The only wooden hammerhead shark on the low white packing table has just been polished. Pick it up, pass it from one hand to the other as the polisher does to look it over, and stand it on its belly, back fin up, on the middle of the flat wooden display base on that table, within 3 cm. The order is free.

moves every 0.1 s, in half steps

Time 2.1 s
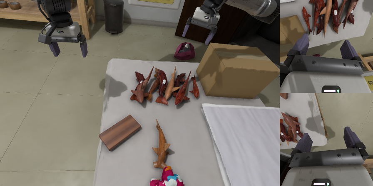C549 R443588371506600494400506498094e394553440 L570575402491599494406493534094e651544429

hold
B500500494
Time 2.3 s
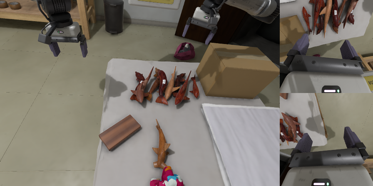C549 R443588371506600494400506498094e394553440 L570575402491599494406493534094e651544429

B500500479
B500500461
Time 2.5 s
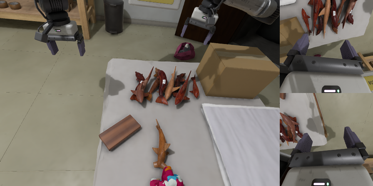C549 R438589374506600494400506502094e393553444 L566575400491599494408493538094e649544426

B500500448
B500500444
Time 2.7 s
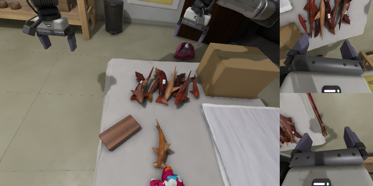C549 R427588382505600493401506510094e388553454 L557575397490599495411493545094e642544417

B500500451
B500500466
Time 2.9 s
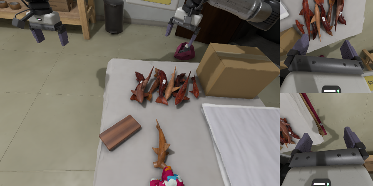C549 R418588390505600493402506517094e385553466 L548575396490599496414493551094e635544408

B500500485
hold
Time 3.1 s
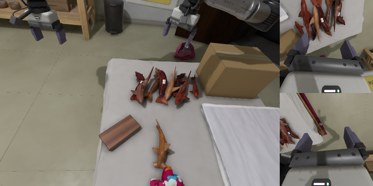C549 R417588392505600493402506518094e383553470 L547575396490599496415493553094e632544405

hold
hold
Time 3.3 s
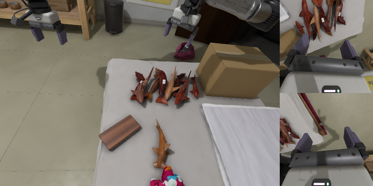C549 R418589391505600493402506518094e384553469 L548575395490599496415493552094e632544406

hold
hold
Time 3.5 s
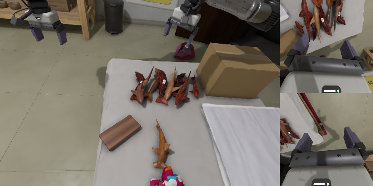C549 R417589391505600493402506518094e384553469 L548575396490599496415493552094e632544406

hold
hold
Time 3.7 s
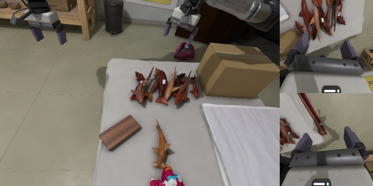C549 R417588391505600493402506518094e384553469 L548575396490599496415493552094e632544406

L499512484496498500494
L495526466493494501488
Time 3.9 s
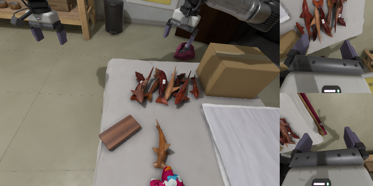C549 R418589391505600493402506518094e384553469 L548577393490599494415494552094e632544406

L491538448488490501500
L489548434486488502482
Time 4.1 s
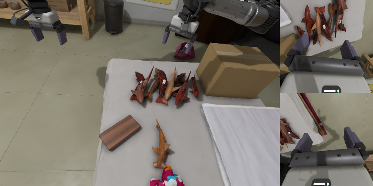C549 R417589391505600493402506518094e384553469 L546581387490599489412496548094e631546405

L489554425484488501500
L488560419482486500476
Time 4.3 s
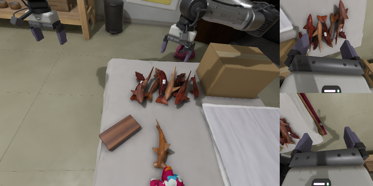C549 R417588391505600493402506518094e384553469 L545587379490598483410499544088e630549405

L490560416479486501500
L489562418479486501480
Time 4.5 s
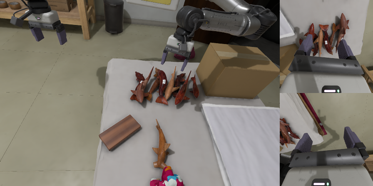C549 R417588391505600493402506518094e384553469 L544594370491597476408502539070e627552404

L489562418481486502500
L489562418481486502493
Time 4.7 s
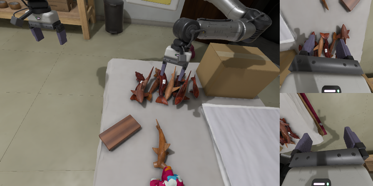C549 R417589391505600493402506518094e384553469 L543601361492595469406504534059e624555403

L491562417478486502500
L490562418478486502494
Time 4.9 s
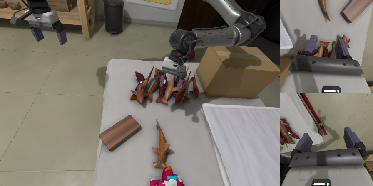C549 R417588391505600493402506518094e384553469 L542608352494592462404505529053e621559403

L489564420481486502500
L491564421481486502494
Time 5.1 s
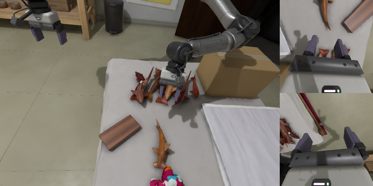C549 R417589391505600493402506518094e384553469 L541615343496590456403507523047e616563402

L492564424481486502500
L494560429481486502500
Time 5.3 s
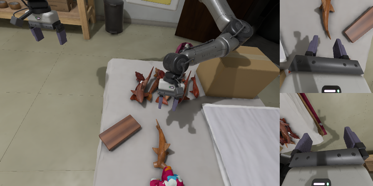C549 R417588391505600493402506518094e384553469 L540621335498586450402508518046e611566401

L495556439484488501500
L497548449487490500500
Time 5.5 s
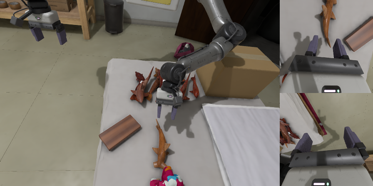C549 R417588391505600493402506518094e384553469 L540627329500584445401509513046e606570401

L499540463488492501500
L499530472490494502500
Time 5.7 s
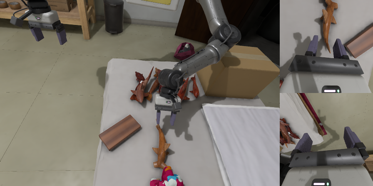C549 R417588391505600493402506518094e384553469 L540631325501581442401509510046e602572401

L501516485
L500504496
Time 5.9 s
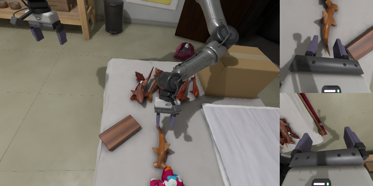C549 R417588391505600493402506518094e384553469 L540633324502581441401509509046e600573401

hold
hold
L500516487
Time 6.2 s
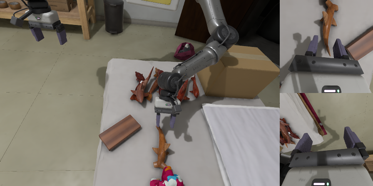C549 R417589391505600493402506518094e384553469 L540633324501581441401509509046e600573401

L499536475
L500550466
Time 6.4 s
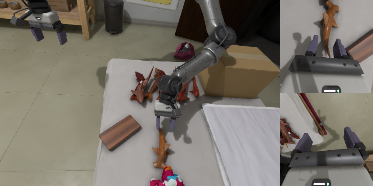C549 R418589391505600493402506518094e384553469 L540636321501581441401509509046e597575402

L500552462
L500548464
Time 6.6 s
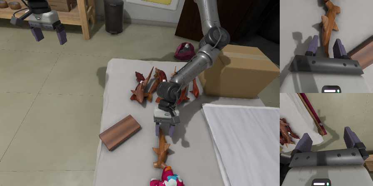C549 R417589391505600493402506518094e384553469 L540642317501581441401509509046e590577402

L500542470
L500530478
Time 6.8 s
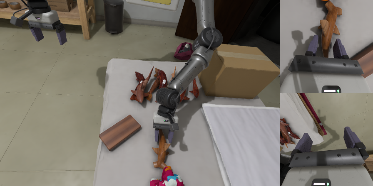C549 R417588391505600493402506518094e384553469 L540646314501581441401509509046e583578403

L500520487498500499460
L499510493498500499460
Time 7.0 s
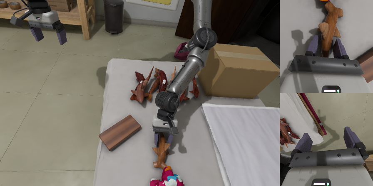C549 R417588391505600493402506518094e384553469 L540649312502580441401509509046e579579403

L502504496500500500460
hold
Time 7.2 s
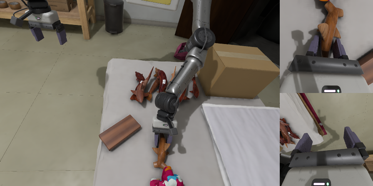C549 R417588391505600493402506518094e384553469 L540650312502580440401509509038e578579403

L500500500500500500462
hold
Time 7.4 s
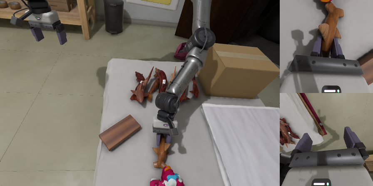C549 R417589391505600493402506518094e384553469 L540650312502580441401509509029e578579403

hold
L500500500
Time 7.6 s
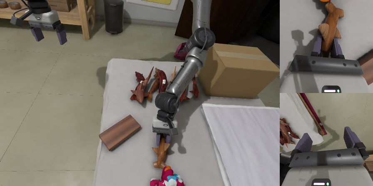C549 R417589391505600493402506518094e384553469 L540650312502580440401509509028e578579403

hold
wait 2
R513500497497498501495 L502480505
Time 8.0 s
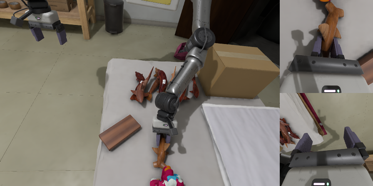C549 R417588391505600493402506518094e384553469 L540649312502580441401509509028e578579403

R528498494496494500491 L502458514500502500500
R542498493496492500500 L502448517497512501500
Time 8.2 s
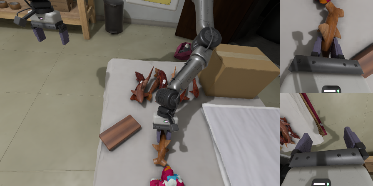C549 R421588391505599491401506515089e384553468 L540644314501580440401509511028e584578402

R550498490493490501487 L504450518494522499500e576474492
R557498489490486502500 L502460519492530498500
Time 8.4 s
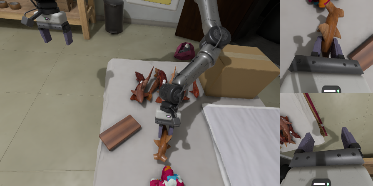C549 R425588390505599489401506512081e385554466 L540640315497579439402510517028e592575401

R565496488490484502495 L498472517493536496500
R567496487490486502500 L496480512490538497500
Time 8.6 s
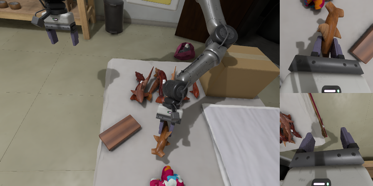C549 R434588388505599485400506505076e387555464 L540636317488577437406512533028e599573401

R571496485490486502496 L497482510490536497500
R574496484490484502500 L499484511490536497500
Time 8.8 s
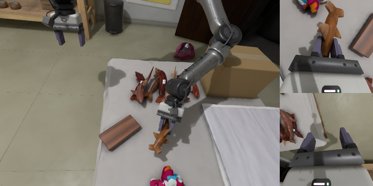C549 R442587387505598481400505499072e389556460 L540634319480574436412515545028e603572402

R574496484488484501495 L499484511492538498500
R573496486488484501500 L498484512492538498500
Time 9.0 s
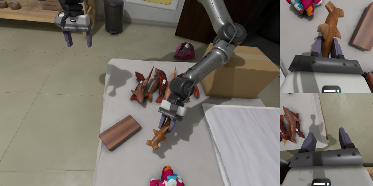C549 R450587385506597477400505493067e392557455 L540632320472573437419517557028e607570402

R570498487488484501496 L498484512490536497500
R573498486490484502500 L497484514490536497500
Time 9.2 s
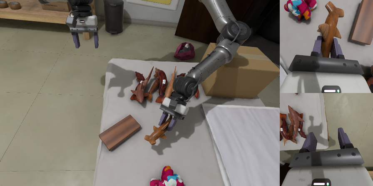C549 R458587383507596474401504487063e395559451 L540631321464571439428520566028e610568402

R573496486490484502495 L499484515490538497500e518452487
R574496484488484501500 L499486515490538497500e511432483
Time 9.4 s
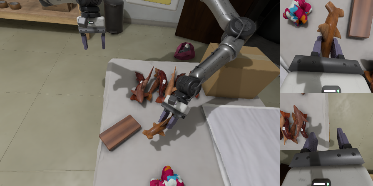C549 R465586382508595471402502481058e399560447 L539629323456569442438524575028e612563401

R572498483488484501496 L500486513492538498500e496420478
R571498485488484501500 L498486517492538498500e476408472
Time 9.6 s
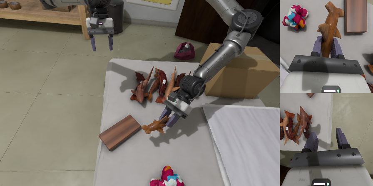C549 R473586380509594467403501475054e403560443 L539628325449567447450527582028e612555399

R571498485490484502496 L498486517490536497500
R571498485490484502500 L502486517491536495500e454414481
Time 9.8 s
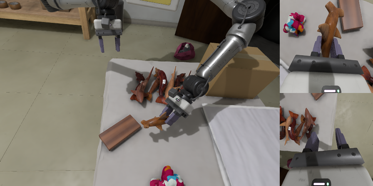C549 R481586378511593464405499469050e408561438 L539626327442566451461531587028e609546396

R574500484488484501495 L504486518491536495500e464440486
R574502484488484501500e524508479 L503488520493538496500e482464495
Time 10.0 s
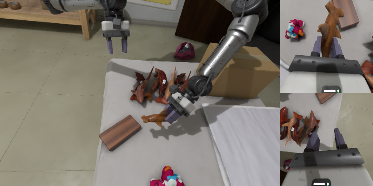C549 R489586377513591461407497463045e412562435 L539625328437565457474534590028e605538394

R574502484488484501496e547502466 L502492522493538496500e496484498
R572498483489486503500 L502488522490536497500e503490499
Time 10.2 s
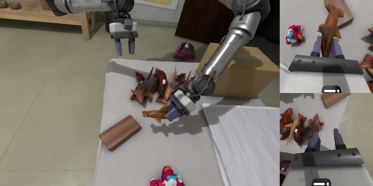C549 R497586375515590458409495458041e417562431 L540624331432565465488537592028e604536394

R572504483490484502495 L502494522490536497500e509498500
R572502483488484501500 L503488520490538497500e511500501
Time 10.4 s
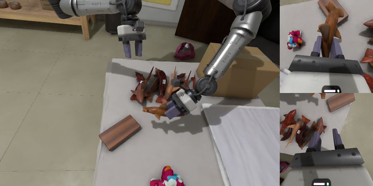C549 R505586373517588456412493453036e423562427 L540623333429564472501541591028e605536395

R571504480488484501496e529504483 L503490520490538497500e514506503
R571506480488484501500e553502476 L503492520490536497500e514508503
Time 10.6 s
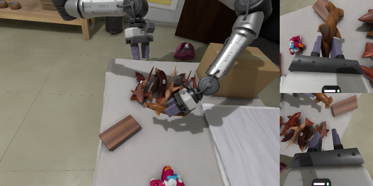C549 R512587371519586453415490448032e428563424 L540621335426564480514544589028e607536395

R571508480490486502500e532504485 L502494522492536498500e514512503
R569512479490486502500e553506480 L504492522492538498500e513512505
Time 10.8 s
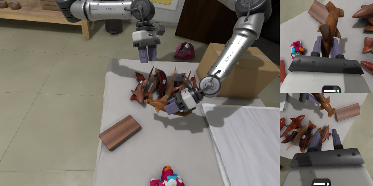C549 R520588369522584451418488444032e434563422 L541621337424564488527547584028e608537395

R564512477490486502500e551506484 L505490521490538497500e514512503
R557516478490486502500e545508487 L505494521490536497500e513516505
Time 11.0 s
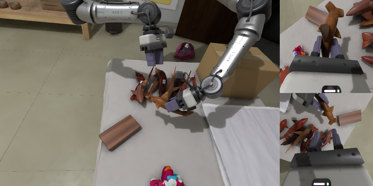C549 R527589366523583449421485440032e440564420 L541620340424565497539549578028e610538396

R547516479490488502497 L505496521490534497500e513516505
R537520481493490501500 L503496520492532498500e508518502
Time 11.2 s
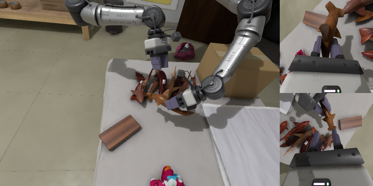C549 R532591364525581447424483437032e444564419 L542619342425566504549552570028e611540396

R530520482493490501497 L502496517495528497500e505514503
R522520484496492500497 L503498513495524497500e502514501
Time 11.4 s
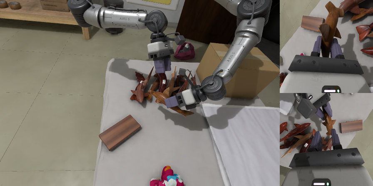C549 R535594362527580446426481435029e447565418 L542619344426567510556552564028e612542396

R512518486496494500500 L503500511496518500500
R506510492
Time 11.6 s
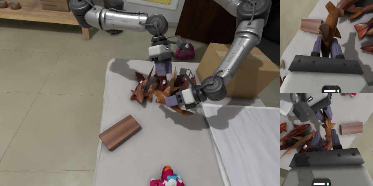C549 R536595360528579446428480434029e448566418 L543619345427567513560553560028e612543397

L501500503500502500500
hold
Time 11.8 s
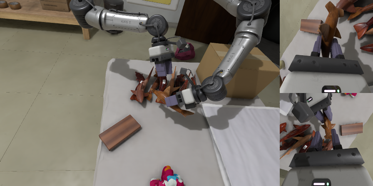C549 R536596361528579446428480434029e449566418 L543619345427567514560553560028e612543397

hold
R504514488
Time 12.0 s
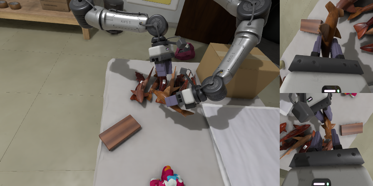C549 R536596360528579445428480434029e449566418 L543619345427567514560553560028e612543397

R511530479502500501500
R515542472
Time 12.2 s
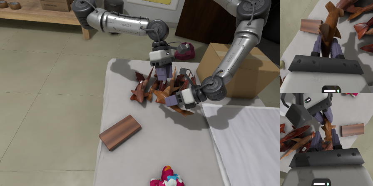C549 R537600357528580446428480434029e451567418 L542619345427567514560553560028e612543397

R517546468502500501500
R516544470
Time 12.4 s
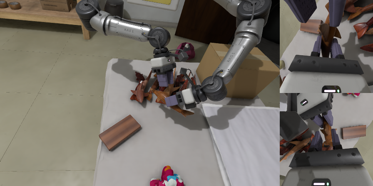C549 R539605354527580447428480434029e454568418 L543619345427567514560553560028e612543397

R513536475
R508524484
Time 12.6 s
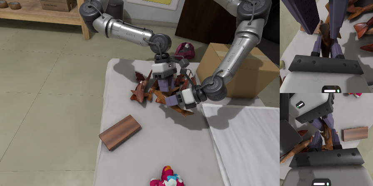C549 R541608351527580447428480434029e457570418 L543619345427567514560553560028e612543397

R506516489500500500471
R501510494
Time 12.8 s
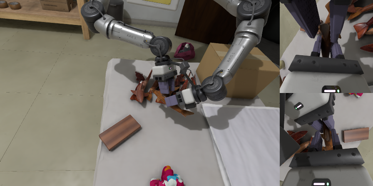C549 R541610350527580447428480434029e459570418 L543619345427567514560553560028e612543397

R500504496
hold
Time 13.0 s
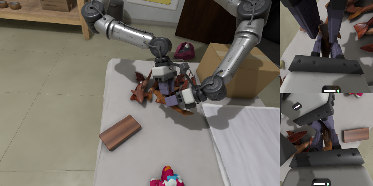C549 R541610350527580447428480434021e459570418 L543619345427567514560553560028e612543397

hold
hold
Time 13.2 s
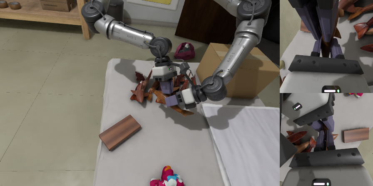C549 R541610350527580447428480434006e459570418 L543619345427567514560553560028e612543397

hold
R500500500
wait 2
L500500500500500500513
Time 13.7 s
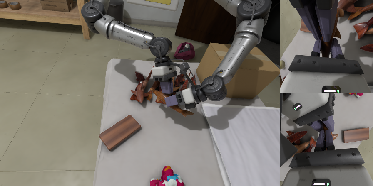C549 R541610350527580447428481434005e459570418 L543619345427567514560553560028e612543397

hold
hold
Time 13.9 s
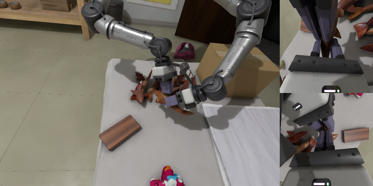C549 R541610350527580447428481434005e459570418 L543619345427567514560553560034e612543397

hold
hold
hold
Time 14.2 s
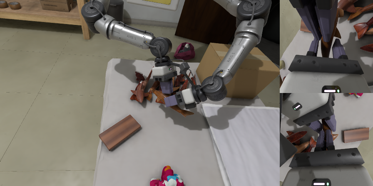C549 R541610350527580447428480434005e459570418 L543619345427567514560553560041e612543397

L508492497
L523478494e523494507
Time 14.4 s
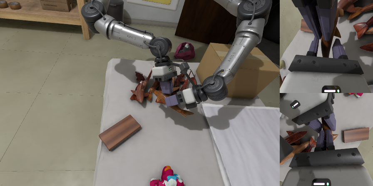C549 R541610350527580447428480434005e459570418 L544618345427567514560553560041e612543397

R497500501499504497500 L540464487500500500505e535494511
R493500501500510496500 L555452481e540490514
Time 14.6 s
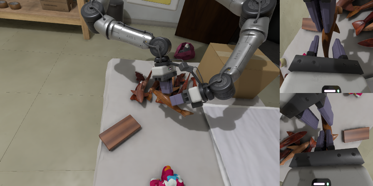C549 R541610350527580446427481435005e459571418 L547615343427567514560553560041e616542398

R483500498498518495500 L558448476500500500529e531486509
R474502493499526493500 L552452468
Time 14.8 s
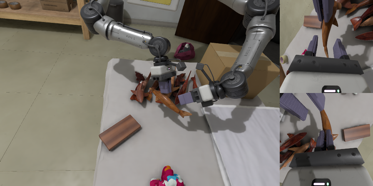C549 R539610350524579444421483441005e458572419 L555608340427567513560553560052e620540399

R468504488500530491500 L541460465500500500540
R467502485499532488500 L531470466500500500538
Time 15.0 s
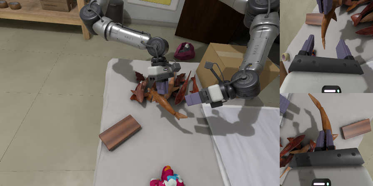C549 R535611349521578441414486451005e457573420 L559604336427567513560553560070e621539399

R465502484499534488500 L519482476
R467504485499534488500 L508494488
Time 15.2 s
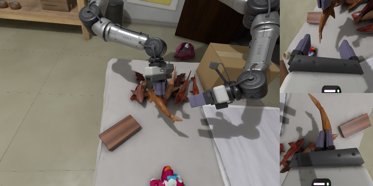C549 R532611347518577439409489460005e456575420 L561602334427567513560553560085e620539399

R468506483498534490500
R468504483498536490500
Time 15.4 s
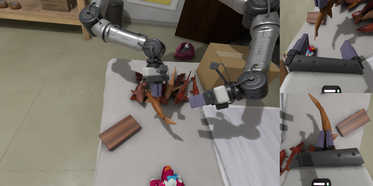C549 R528611345511576436403494475005e456576421 L561602334427567514560553560094e619539399

R468504483499536488500
R468506483499534488500
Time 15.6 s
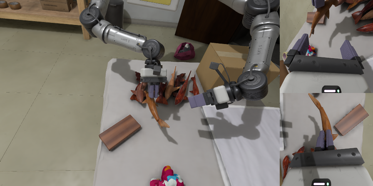C549 R525612343506576435401498488005e456578422 L561602334427567513560553560094e619539399

R466506483499534488500
R468506483499534488500
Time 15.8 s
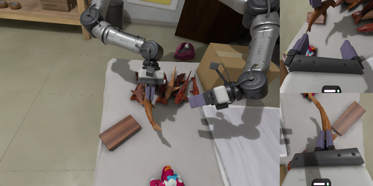C549 R521613341501575434400503501005e456579422 L561602334427567513560553560094e619539399

R470506484499534488500
R468506483498534490500
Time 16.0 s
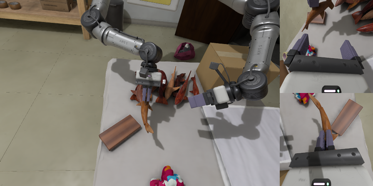C549 R517613340496575434401507514005e457580423 L561602334427567513560553560094e619539399

R468506483497534489500
R470508484499534488500
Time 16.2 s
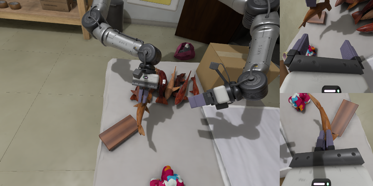C549 R514614338491575434404511526005e457581423 L561602334427567513560553560094e619539399

R470508484499534488500
R470508484499534488500
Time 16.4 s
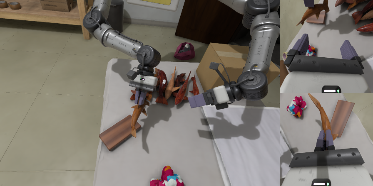C549 R511615336486575436409515538005e459581423 L561602334427567513560553560094e619539399

R470510484499536488500
R470512484499536488500
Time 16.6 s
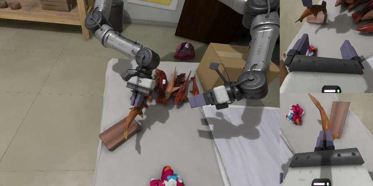C549 R507616334481576438416520550005e460582423 L561602334427567513560553560094e619539399

R472512485498534490500
R472514485498532490500
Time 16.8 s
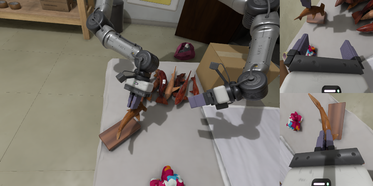C549 R504618333476577441424523560005e462582423 L561602334427567513560553560094e619539399

R470518484498530490500
R469522482500526491500
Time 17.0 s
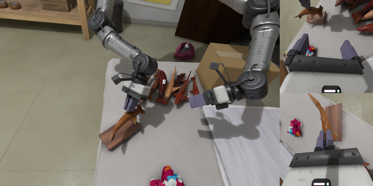C549 R501620331473578443432526568005e464582423 L561602334427567513560553560094e619539399

R471528483500518496500
R478532486499508497500
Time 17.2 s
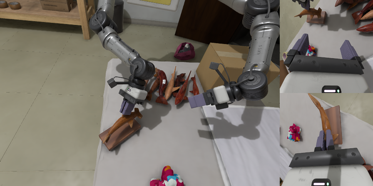C549 R498623329470578445436527572005e466581423 L561602334427567513560553560094e619539399

R489528494
R496514498
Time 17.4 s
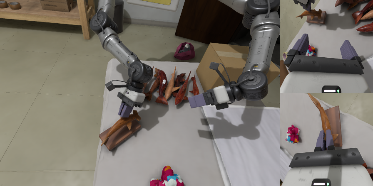C549 R497626329471578445436527572005e467582423 L561602334427567513560553560094e619539399

hold
hold
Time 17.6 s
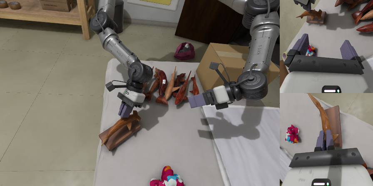C549 R497626329471578445436527572005e467582423 L561602334427567513560553560094e619539399

hold
hold
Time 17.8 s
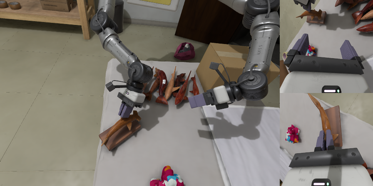C549 R497626329471578445436527572005e467582423 L561602334427567513560553560094e619539399

R499510502
R500522500
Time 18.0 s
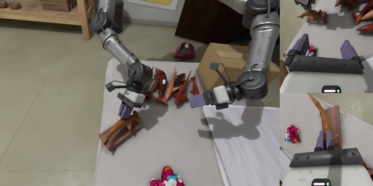C549 R497627329471578445436527572005e467582423 L561602334427567513560553560094e619539399

R500530500499500497500
R500528500
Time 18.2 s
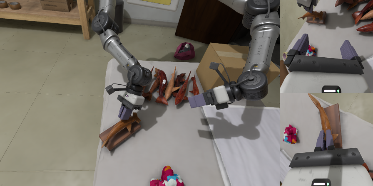C549 R497630329471578445436528572005e468583423 L561602334427567513560553560094e619539399

R500526500
R501520498
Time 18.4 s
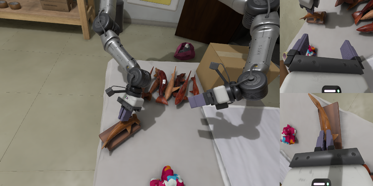C549 R497633329472578445437528572005e469583424 L561602334427567513560553560094e619539399

R501516498
R500510500
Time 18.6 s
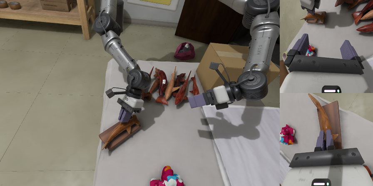C549 R497635328472578444436528572005e470584424 L561602334427567513560553560094e619539399

hold
R500504500
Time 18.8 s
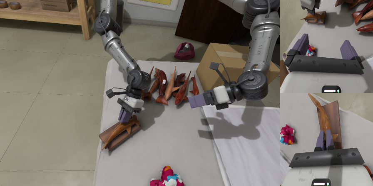C549 R497635328472578445436528572005e470584424 L561602334427567513560553560094e619539399

hold
hold
R500500500500500500500
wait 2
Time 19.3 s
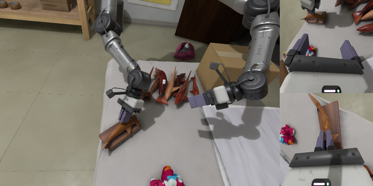C549 R497635328471578445436528572005e471584424 L561602334427567513560553560094e619540399

hold
R500500500500500500513
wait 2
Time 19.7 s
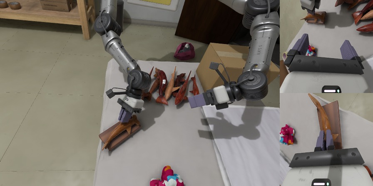C549 R497635328471578445436528572005e471583424 L561602334427567513560553560094e619539399

hold
hold
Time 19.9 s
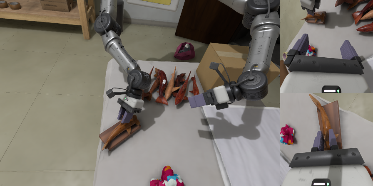C549 R497635328471578445436528572017e471583424 L561602334427567513560553560094e619539399

hold
R502498501500500500506
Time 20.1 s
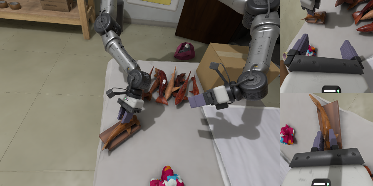C549 R497635328471578445436528572018e471583424 L561602334427567513560553560094e619539399

R505486512
R512470524498500499506
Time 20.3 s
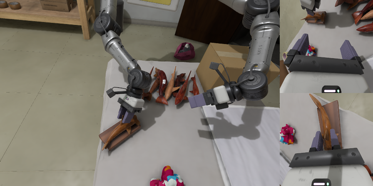C549 R498634329471578445436528572024e469584424 L561602334427567513560553560094e619539399

R518450539
R523434550500502500532
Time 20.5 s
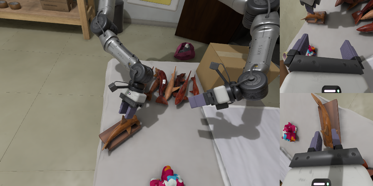C549 R500628333472578444436529572030e465586425 L561602334427567513560553560094e619539399

R525430551
R525434547500500500540
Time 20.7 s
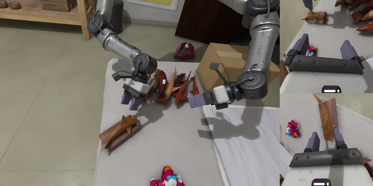C549 R502621339471578444437528572049e461586426 L561602334427567514560553560094e619539399

R521444538500500500540
R516456531502500501535
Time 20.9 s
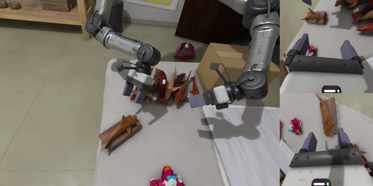C549 R505614343471578444437529572068e459586426 L561602334427567513560553560094e619539399

R509474518
R503490506
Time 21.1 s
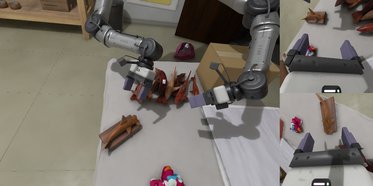C549 R506611346471578444436528572087e459586426 L561602334427567513560553560094e619539399

hold
hold
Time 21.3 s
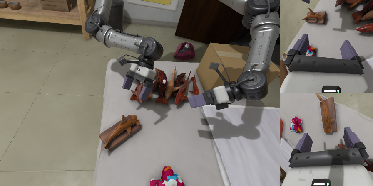C549 R506611346471578444437528572093e459586426 L561602334427567513560553560094e619539399

hold
hold
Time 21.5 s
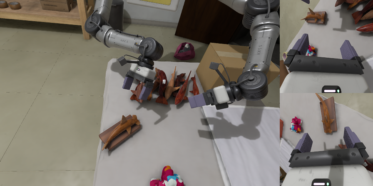C549 R506611346471578444437528572093e459586426 L561602334427567513560553560094e619539399

hold
hold
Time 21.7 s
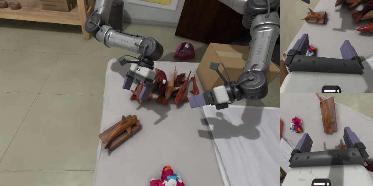C549 R506611346471578444437528572093e459586426 L561602334427567513560553560094e619539399

hold
hold
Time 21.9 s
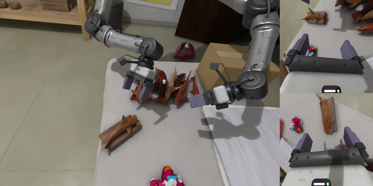C549 R506611346471578444437528572093e459586426 L561602334427567513560553560094e619539399

done
